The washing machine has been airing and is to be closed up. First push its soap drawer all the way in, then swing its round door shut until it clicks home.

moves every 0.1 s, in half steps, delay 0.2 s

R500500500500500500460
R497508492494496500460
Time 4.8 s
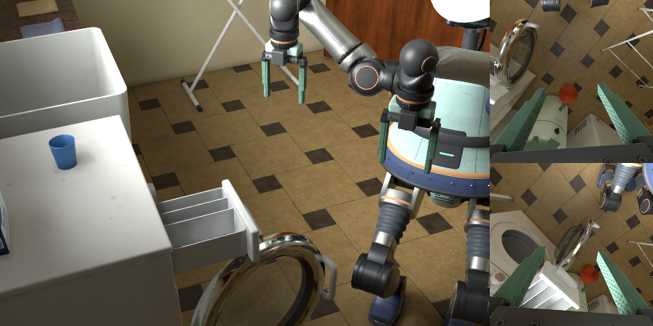C535 R517690586501600500591499459080e528648654 L573683505500600499591500459080e633651532

R493520480484490502460
R486532469477484504460
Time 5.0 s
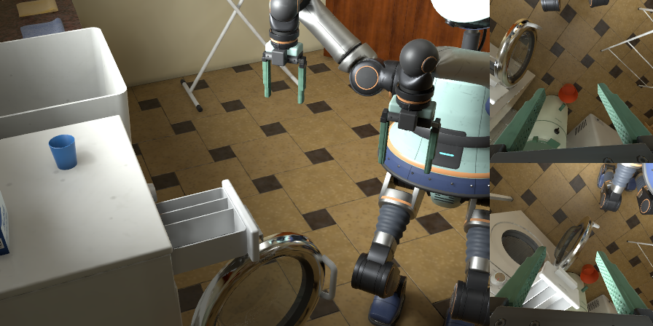C535 R516690585501600498592499460068e527649655 L573683504500600499591500459080e633651532

R483540461472482506460
R480548451467484507460
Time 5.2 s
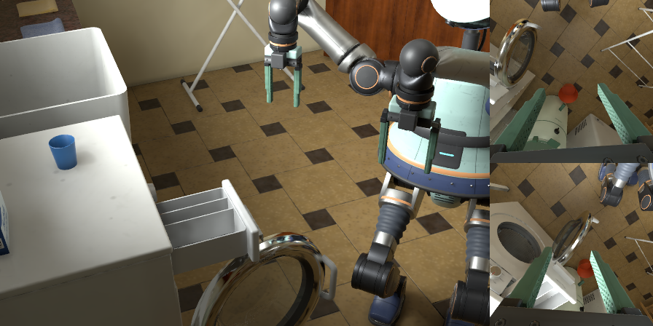C535 R516692583500600492593497464054e526651656 L573683505500600499591500458080e633651532

R479552444465488508460
R477558437465492512500e485558518
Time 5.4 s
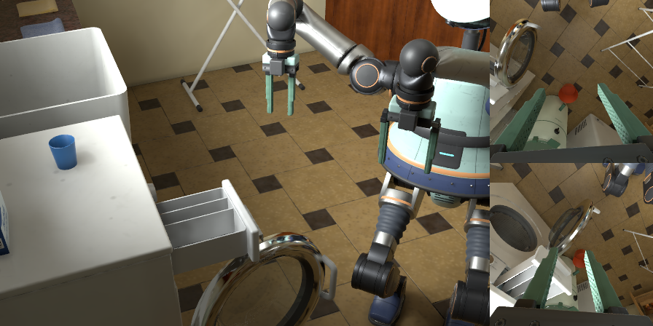C535 R514697579499598481595496471036e522658658 L573683505500600499591500458080e633651532

R476562435466498515500e498534516
R473564431466508515500
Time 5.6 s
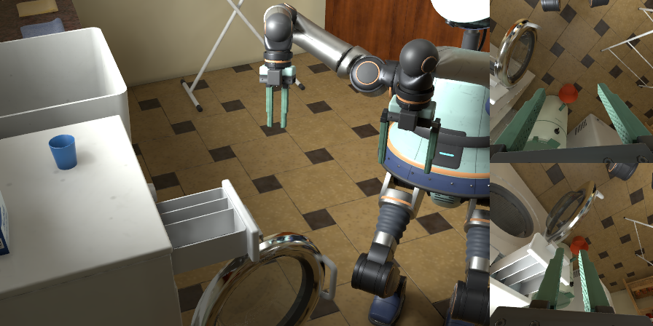C535 R511703572497595468597495475018e519666659 L573683505500600499591500458080e633651532

R471564431470516516500
R472562435474524516500
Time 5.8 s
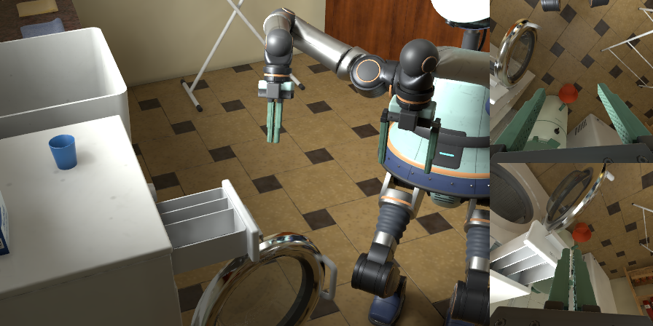C535 R509710565491589456597497475000e518670661 L573683504500600499591500459080e633651532

R474558440478530513500
R478552446482532512500
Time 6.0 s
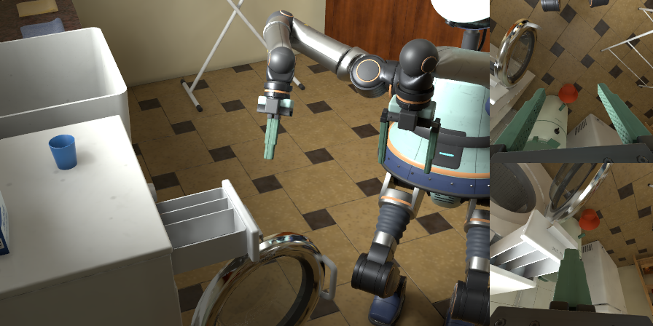C535 R506717557483584448595500469000e518672661 L573683505500600499591500458080e633651532

R479546451485534511500
R479540455487536510500
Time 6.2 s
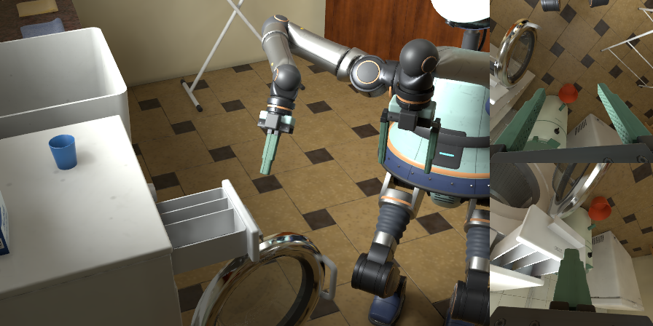C535 R503724551473579444591501459000e515674657 L573683505500600499591500458080e633651532

R479536460489536511500
R482530465491530507500
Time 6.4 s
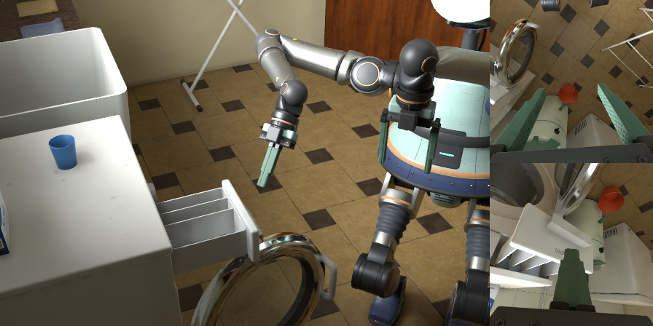C535 R501729546463575444585502447000e509682651 L573683505500600499591500458080e633651532

R485528468494518504500
R489520479499508504500
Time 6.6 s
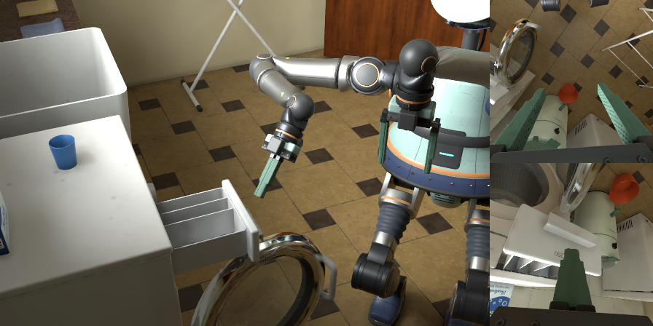C535 R499733540453571448576503435000e505702639 L573683505500600499591500458080e633651532

hold
hold
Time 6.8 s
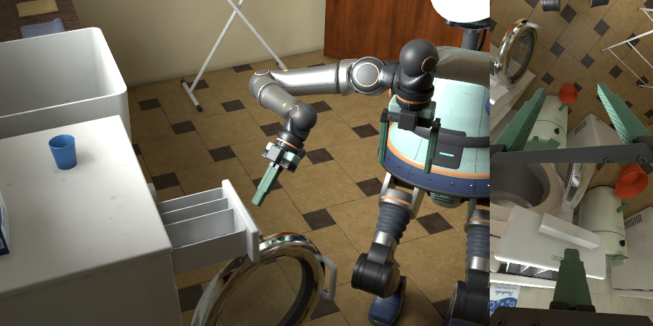C535 R498735538451570448574503433000e505705636 L573683505500600499591500458080e633651532

hold
hold
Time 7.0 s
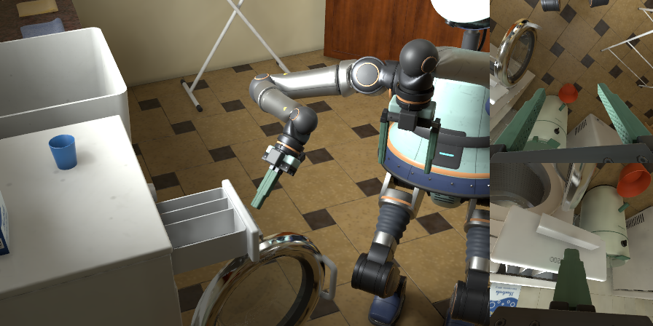C535 R498736538450570449573503432000e505708635 L573683504500600499591500458080e633651532

R483500493
R468502488
R465502486
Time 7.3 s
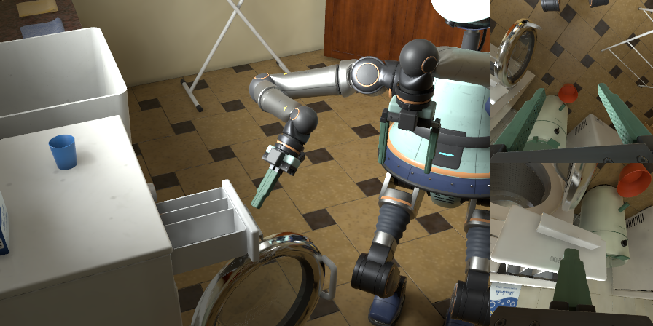C535 R498736538450570449574503432000e505707635 L573683504500600499591500458080e633651532

R463500485
R455498482
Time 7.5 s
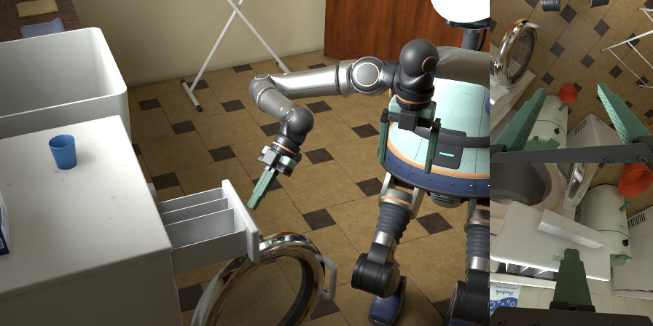C535 R493736536450570449574503432000e505708634 L573683504500600499591500458080e633651532

R446498479
R440498478
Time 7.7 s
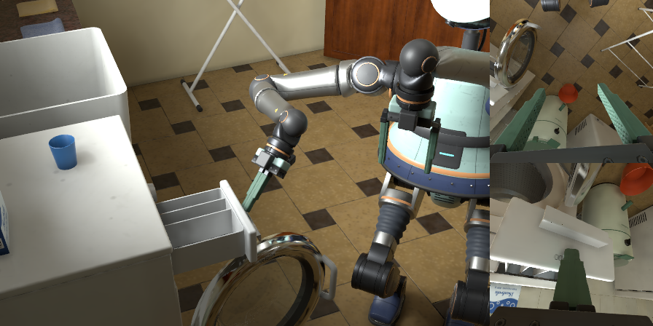C535 R489736534450570449574503432000e505709633 L573683505500600499591500458080e633651532

R438500478500500500500
R434500476
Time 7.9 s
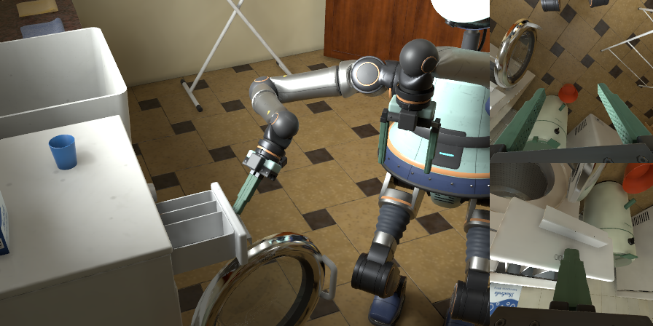C535 R484736532450570449574503432000e505709632 L573683505500600499591500458080e633651532

R434500476
R436500477
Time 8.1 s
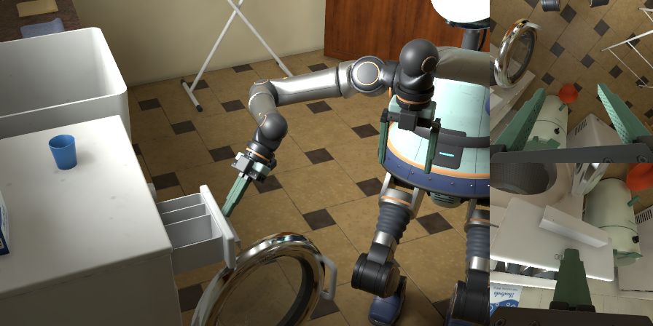C535 R476736529450570449574503433000e505711629 L573683505500600499591500458080e633651532

R436500477e499504470
R436500477
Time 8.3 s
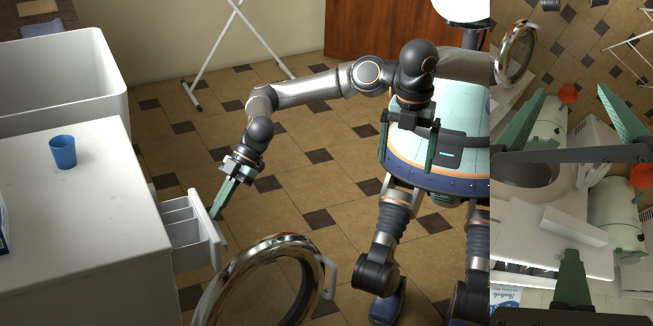C535 R470736527450570449574503433000e505712627 L573683505500600499591500458080e633651532

R438500478
R447500481
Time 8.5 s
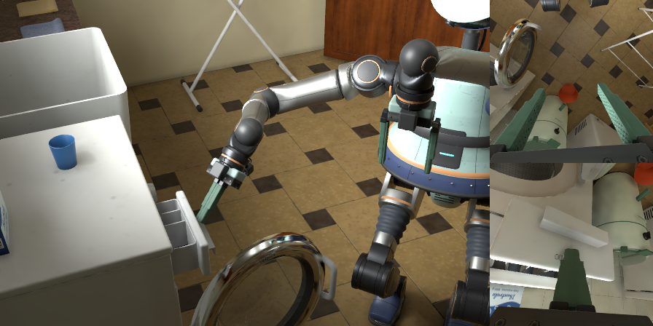C535 R463736525450570449574503433000e505713623 L573683505500600499591500458080e633651532

R456500485
R466500489
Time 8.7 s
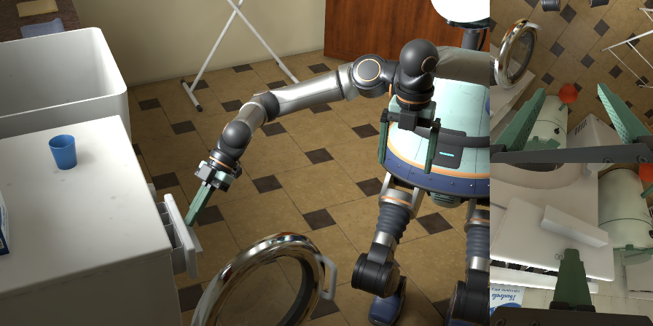C535 R456736522450570449574503433000e505713619 L573683505500600499591500458080e633651532

R475500492
R481500495
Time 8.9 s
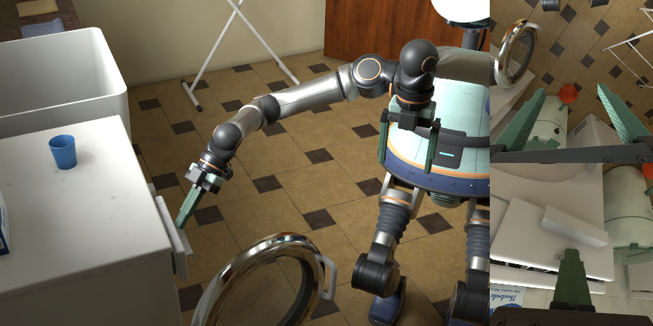C535 R451736520450570449574503433000e505713614 L573683504500600499591500458080e633651532

R485500494
R487500495
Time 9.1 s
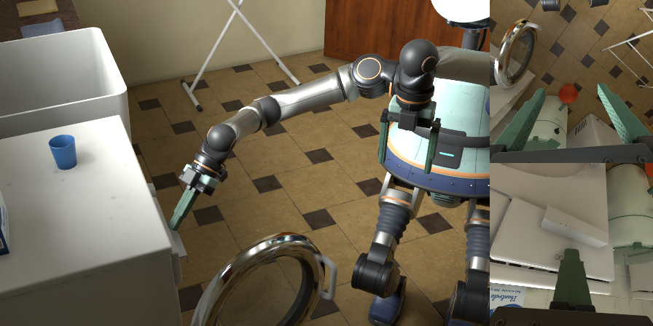C535 R448736519450570449574503433000e505713613 L573683504500600499591500458080e633651532

R489500496
hold
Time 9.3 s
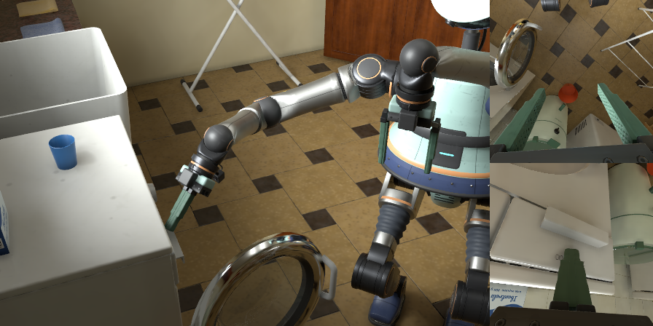C535 R447736518450570449574504432000e505713612 L573683504500600499591500458080e633651532

hold
hold
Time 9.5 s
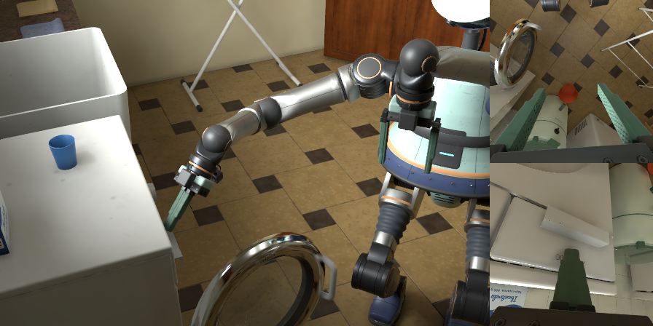C535 R446736518450570449574503433000e505713611 L573683505500600499591500458080e633651532

R527502502501498498500
R562504505504496495540
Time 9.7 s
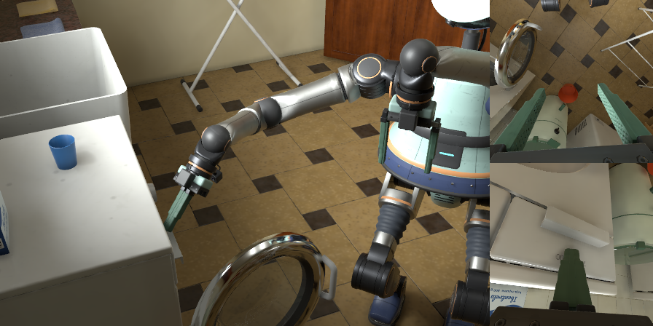C535 R446736518450570449574503433000e505713611 L573683505500600499591500458080e633651532

R591510508509492493540
R605514511512490492540
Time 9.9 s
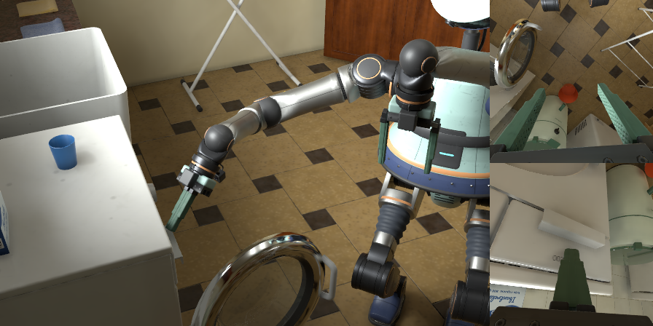C535 R450737519451571449574503433000e505713612 L573683504500600499591500458080e633651532

R613522512513488490540
R613526514515488489540
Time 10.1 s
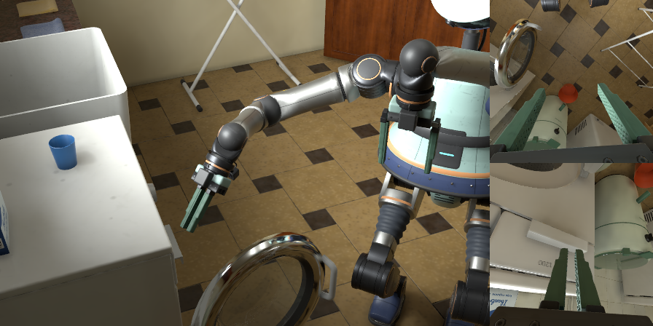C535 R461738520455574450577504436015e505714615 L573683505500600499591500458080e633651532

R608530515515490489540
R611536513515490489540
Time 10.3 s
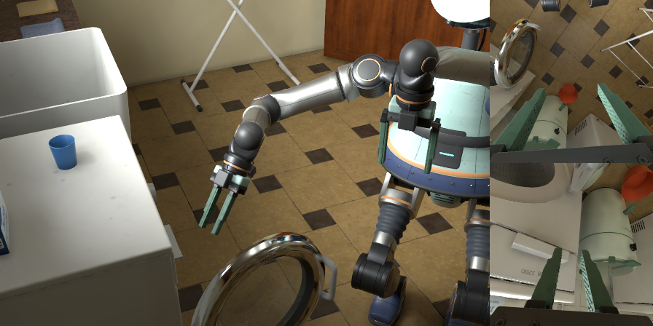C535 R473740521460578452579504439033e505714617 L573683505500600499591500458080e633651532

R610540515516490491534e503510493
R603540517516490493500
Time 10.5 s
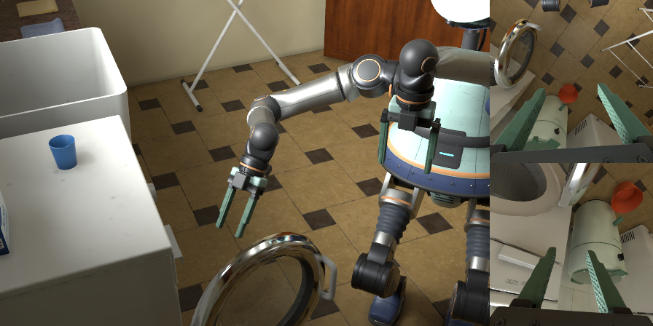C535 R485743523464582455582504442051e505715618 L573683505500600499591500458080e633651532

R603542517516490493500
R602548519516490491500
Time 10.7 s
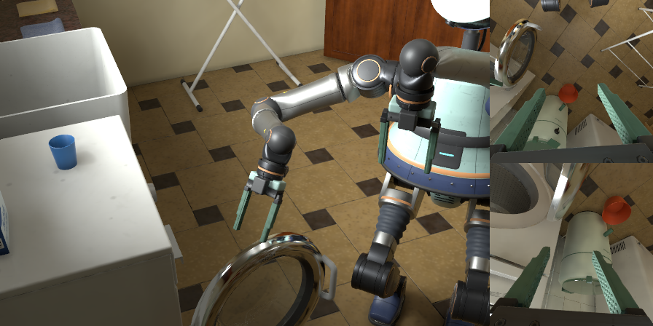C535 R497748525468585459584505446069e506717617 L573683505500600499591500458080e633651532

R598550519517490494500
R596554523517490494500
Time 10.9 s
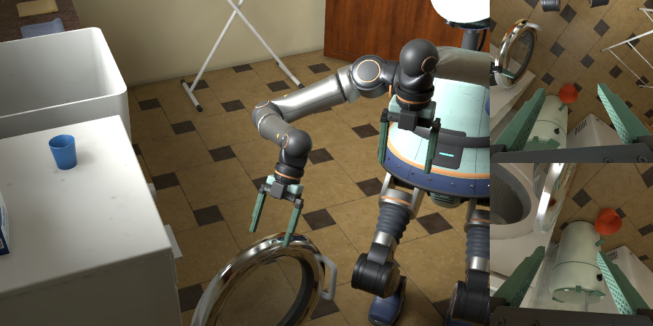C535 R511754527473589464587506450080e507720615 L573683505500600499591500458080e633651533

R593556526517492494500
R590562527519492495500
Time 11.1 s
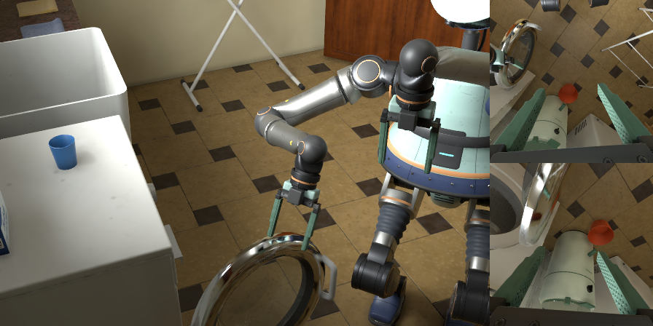C535 R521759530476592469588508454080e509724612 L573683505500600499591500458080e633651533

R585566529519492497500
R579572533519492497500
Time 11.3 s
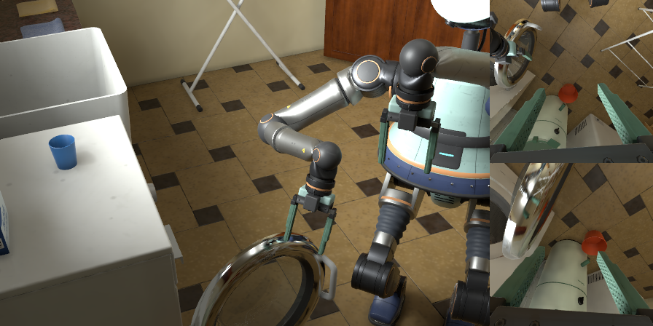C535 R529764532478594473590509456080e510726610 L573683505500600499591500458080e633651533

R571578539519492497500
R559584542520490499500
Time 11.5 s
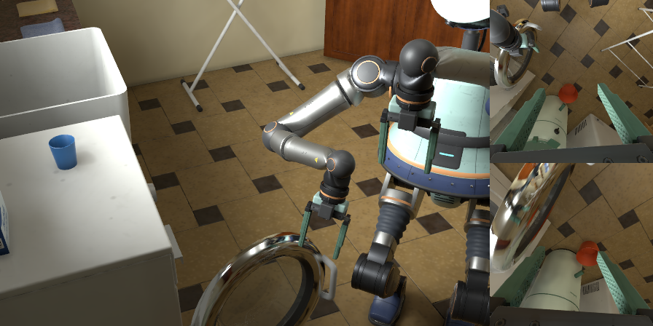C535 R538772535480596479591510460080e513730607 L573683505500600499591500458080e633651533

R540586546520492499500
R525588546518492498500
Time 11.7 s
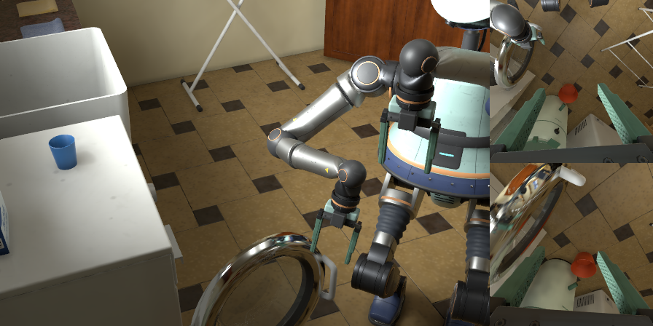C535 R546780540481597485592512463080e516734606 L573683505500600499591500458080e633651532

R505570536512494498500
R493550528506498500500
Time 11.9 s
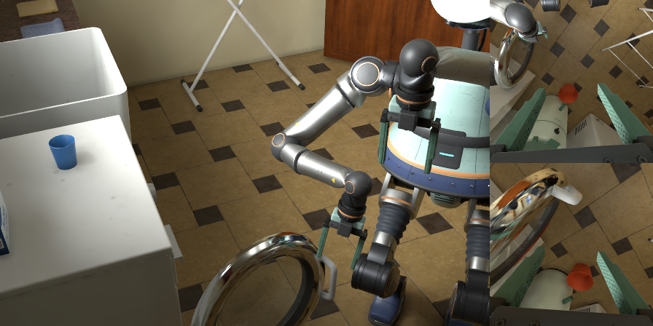C535 R550792546482598493594515468080e519739608 L573683505500600499591500458080e633651532

R492524514
R498508506
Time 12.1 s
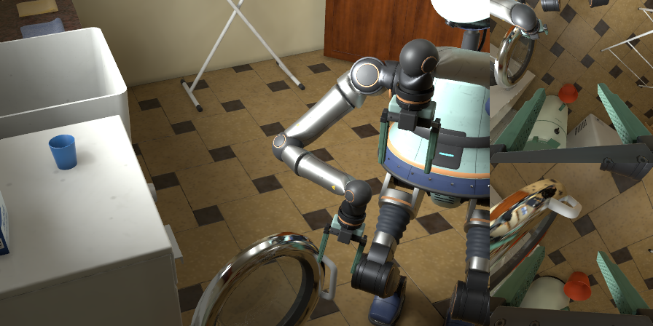C535 R550797549482598495594516470080e520740610 L573683505500600499591500458080e633651532

hold
hold
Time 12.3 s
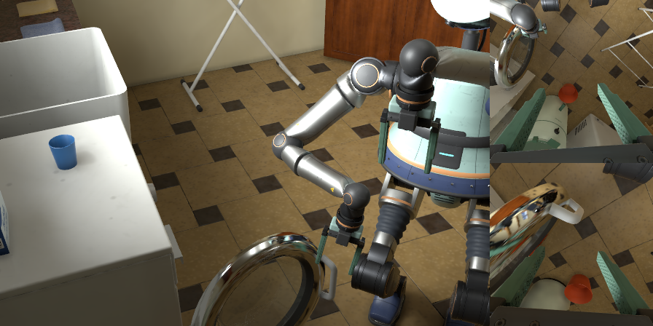C535 R549799550482598496594516470080e520740611 L573683505500600499591500458080e633651532

R491498512e489486511
R483498528501498498500
R478500534
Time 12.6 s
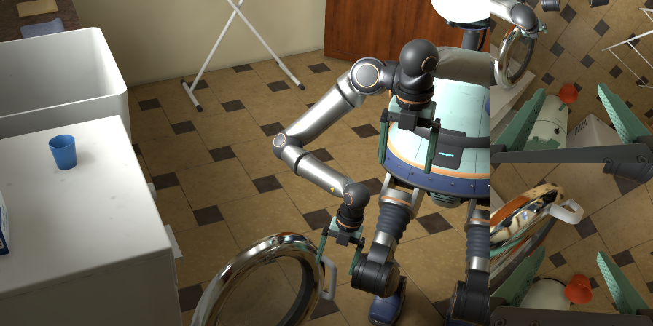C535 R549799550482598496594516470080e520740612 L573683505500600499591500458080e633651532

R476500534500496500500
R471500542502496501500
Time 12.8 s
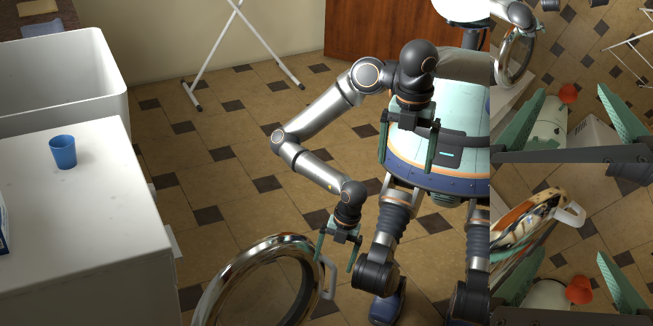C535 R547799554482598496594516471080e517736616 L573683505500600499591500458080e633651532

R468500550503494499500
R456500562503492499500
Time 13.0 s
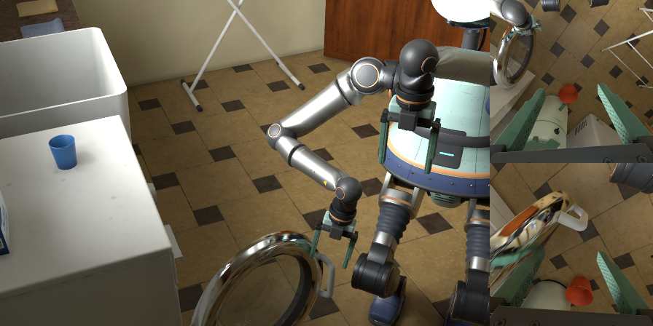C535 R545799557482598495595516472080e516735619 L573683504500600499591500459080e633651532

R444500572503492499500
R432500579504490500500
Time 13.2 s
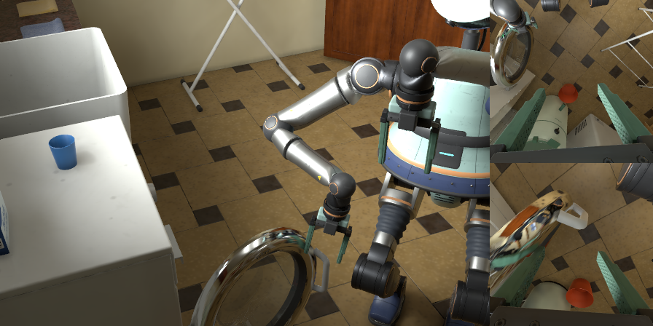C535 R541799562483598496595515474080e513731624 L573683504500600499591500458080e633651532

R425500580504490500500
R421498576504490500500
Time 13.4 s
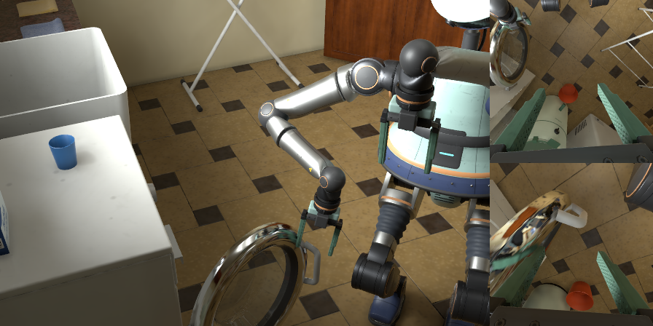C535 R534799572484599496596515478080e508718636 L573683505500600499591500458080e633651532

R419498569504490500500
R415500563502490501500
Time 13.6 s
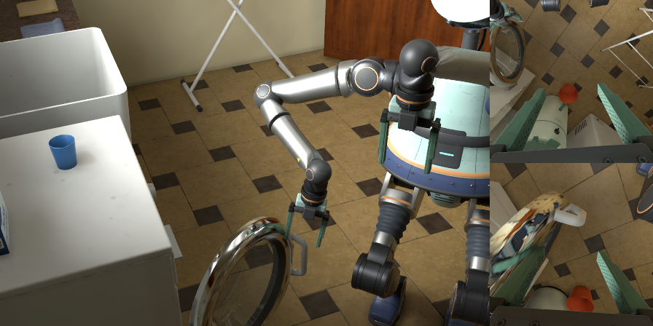C535 R525799581484599496597515482080e507706643 L573683505500600499591500458080e633651532

R409500561502490501500
R405498555504490501500
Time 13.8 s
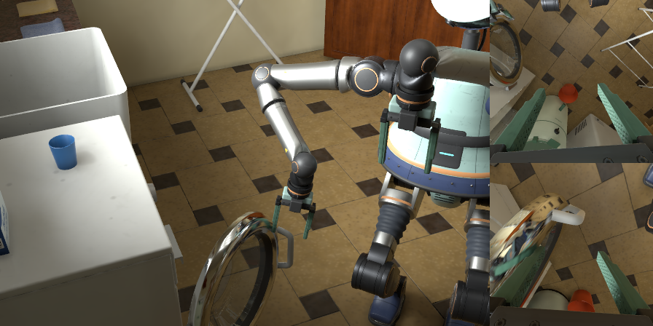C535 R519799586485599497598515485080e507701645 L573683505500600499591500458080e633651532

R401498549504488501500
R399500544502488501500
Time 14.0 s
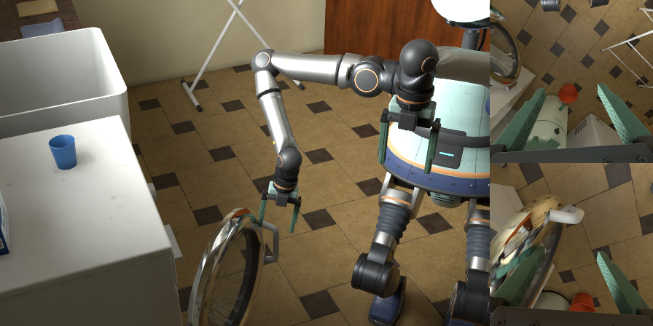C535 R509799593485599497598515489080e507692647 L573683505500600499591500458080e633651532

R399500538502490501500
R400500531503490503500
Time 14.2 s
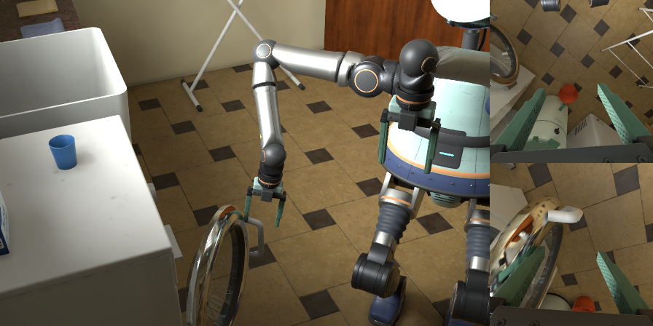C535 R495799600485599497599515495080e508685648 L573683505500600499591500458080e633651532

R401498523503490503500
R405500517502490501500
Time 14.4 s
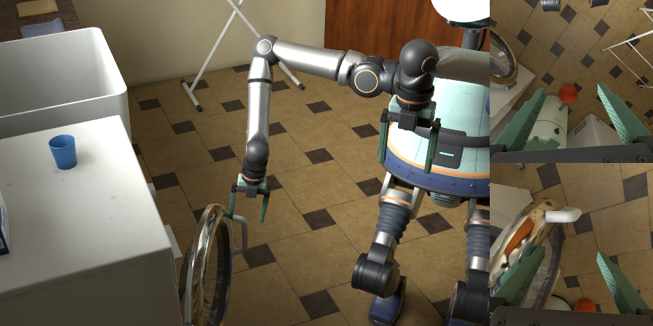C535 R484799603485599497599515498080e508684648 L573683505500600499591500458080e633651532

R409500512501490503500
R418500506501490503500
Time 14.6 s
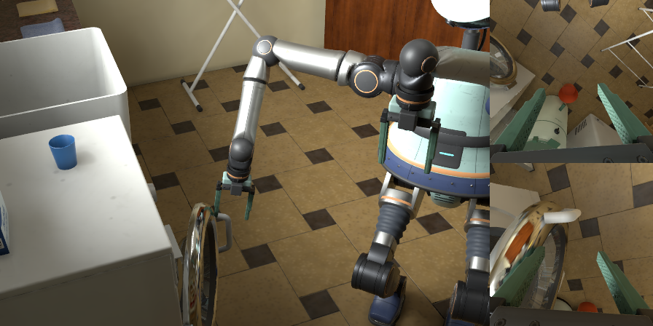C535 R473799606484599497599516502080e507687648 L573683505500600499591500458080e633651532

R422500502501490503500
R431500501501492503500
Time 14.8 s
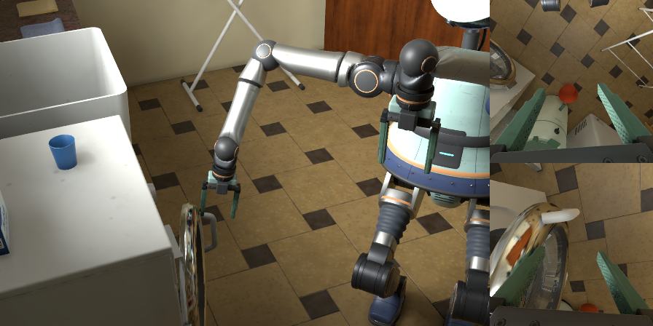C535 R466799607484599497599517505080e507689648 L573683505500600499591500458080e633651532

R436500499501494503500
R446500496501494503500
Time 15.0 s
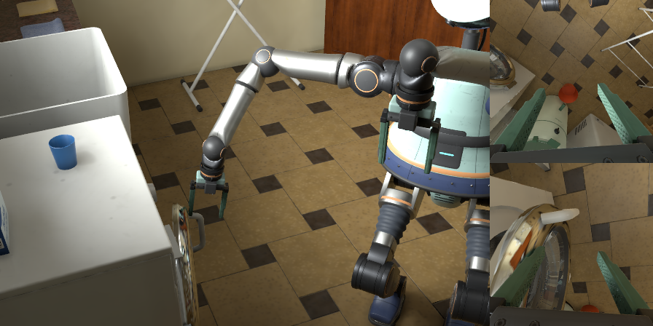C535 R457799607483599496598517508080e507693647 L573683505500600499591500458080e633651532

R452500496501494503500
R458500497
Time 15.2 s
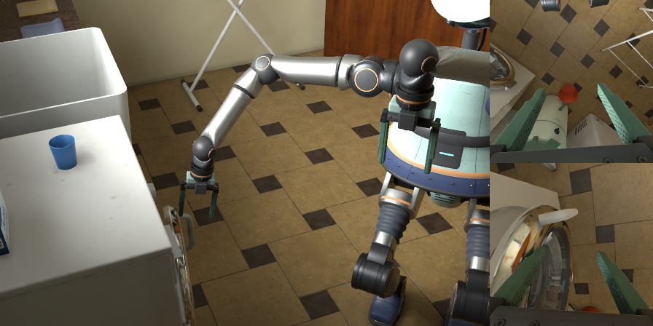C535 R450799607483598496598518511080e506698645 L573683505500600499591500458080e633651532

R465500495501498503500
R474500496
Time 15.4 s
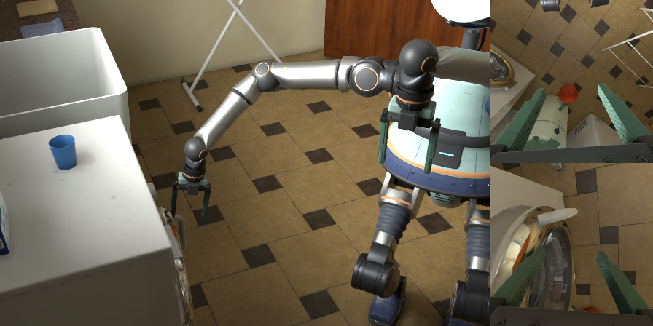C535 R444799606482598496597518513080e506705642 L573683505500600499591500458080e633651532

R478500496499498502500
R474502494
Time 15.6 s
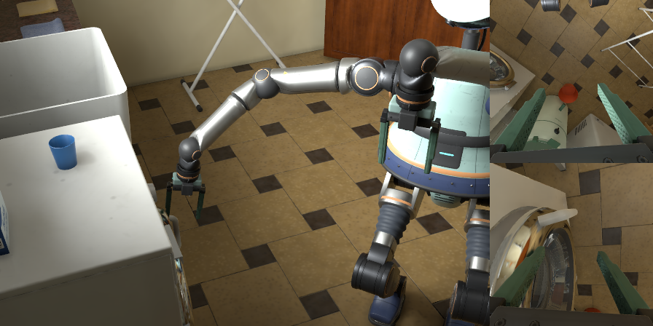C535 R441799606482598496597518514079e506707640 L573683505500600499591500458080e633651532

R471502493
R467502491499500504500
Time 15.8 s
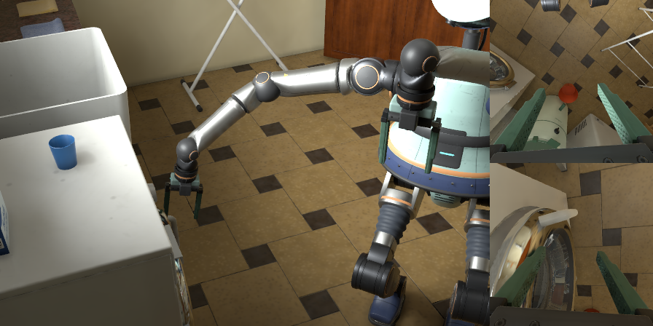C535 R440799606483598496597518515077e506709638 L574683505500600499591500458080e633651532

R465502491
R483506495
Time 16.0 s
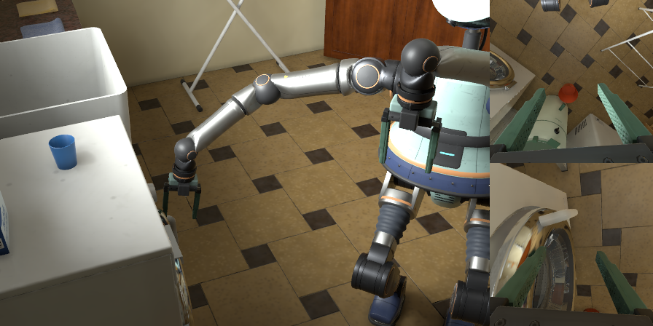C535 R439799605483599497597517515076e506710637 L574683505500600499591500458080e633651532

hold
hold
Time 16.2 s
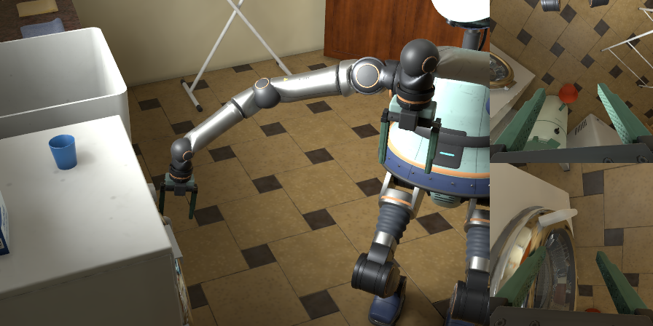C535 R437799605483598496597518516077e506711635 L574683505500600499591500458080e633651532

R509498506
R537486515
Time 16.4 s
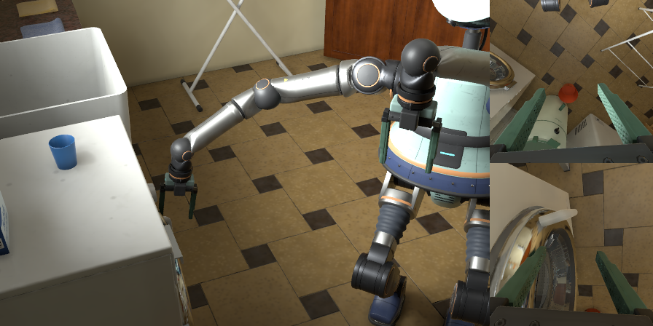C535 R436799605483598496597518516076e506712635 L574683505500600499591500458080e633651532

R570468525
R585454529500500500500
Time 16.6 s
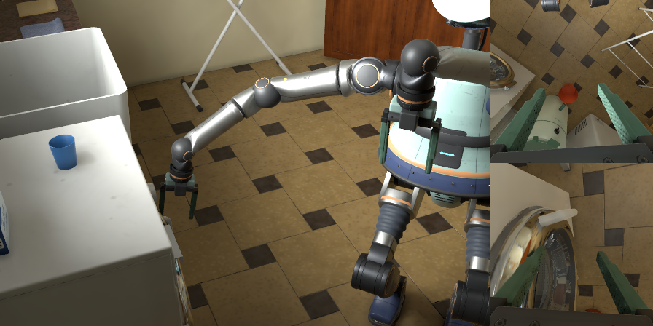C535 R437799605481598496597519516080e506710638 L573683504500600499591500458080e633651532

R587448530e514374536
R579446529e523388524
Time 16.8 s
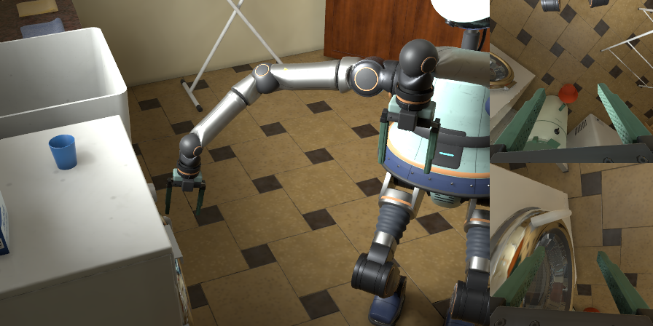C535 R446794609480598496597520515080e507692647 L573683505500600499591500459080e633651532

R561452524e522414515
R543466517
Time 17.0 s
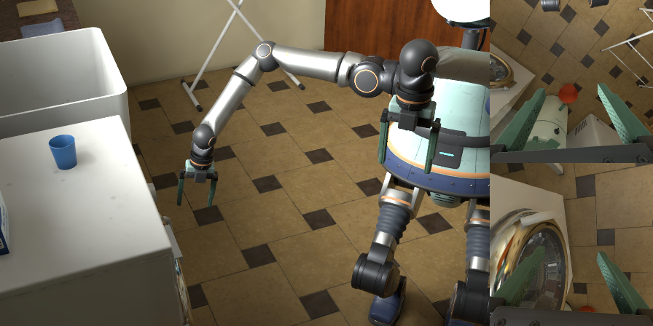C535 R453790611480598496597520515080e508685648 L573683504500600499591500458080e633651532

R522482509
hold
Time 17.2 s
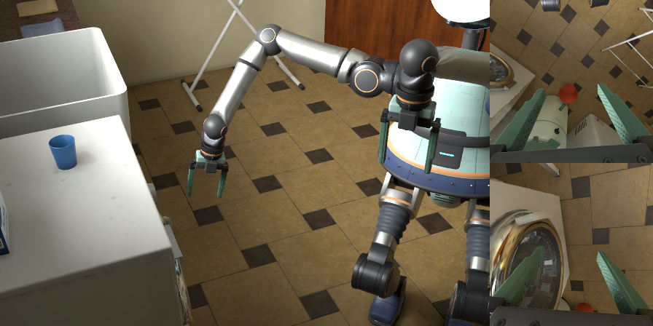C535 R460784614480598496597520515080e510675650 L573683505500600499591500458080e633651532

hold
hold
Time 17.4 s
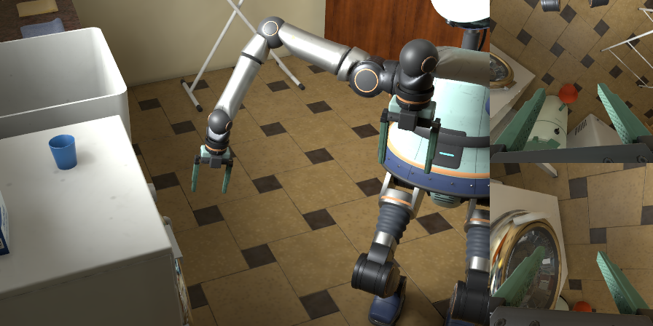C535 R462782615481598496597520515080e512672651 L573683505500600499591500458080e633651532

hold
hold
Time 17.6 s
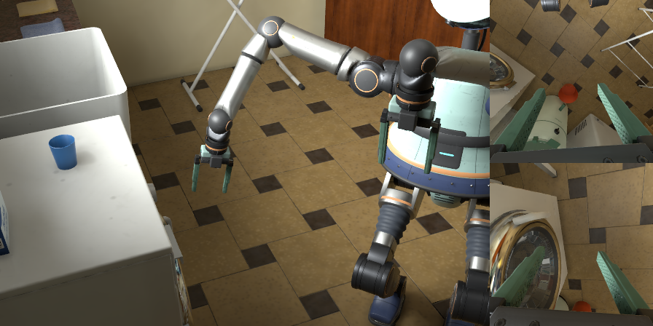C535 R462782615481598496597519515080e512672651 L573683505500600499591500458080e633651532

hold
hold
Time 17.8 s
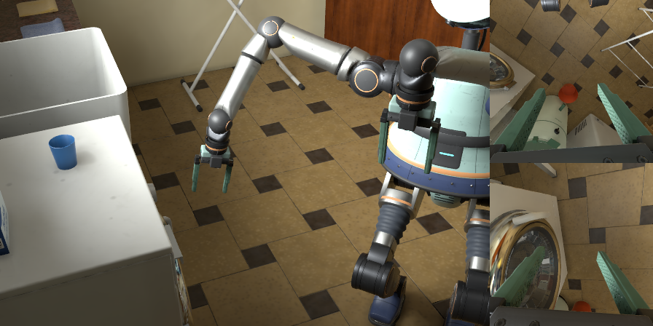C535 R462782615481598496597519515080e512672651 L573683505500600499591500458080e633651532

hold
hold
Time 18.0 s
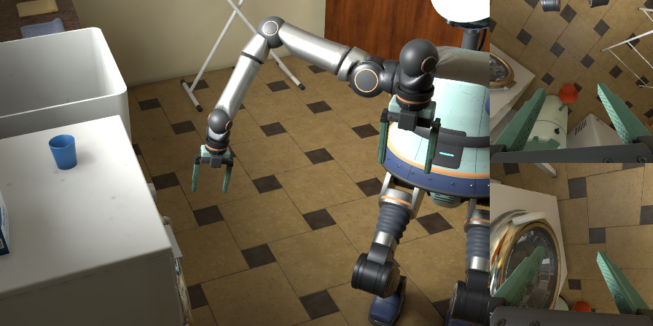C535 R462782615481598496597519515080e512672651 L573683505500600499591500458080e633651532

hold
hold
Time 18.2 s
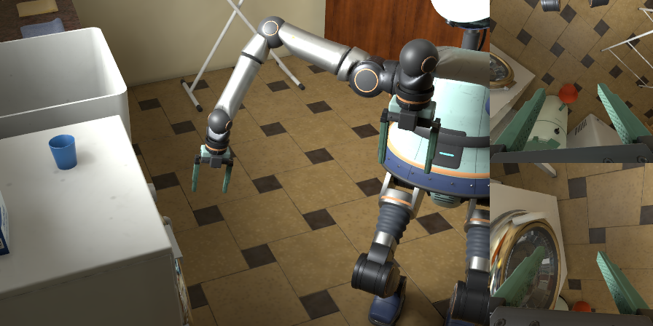C535 R462782615481598496597519515080e512672651 L573683505500600499591500458080e633651532

done
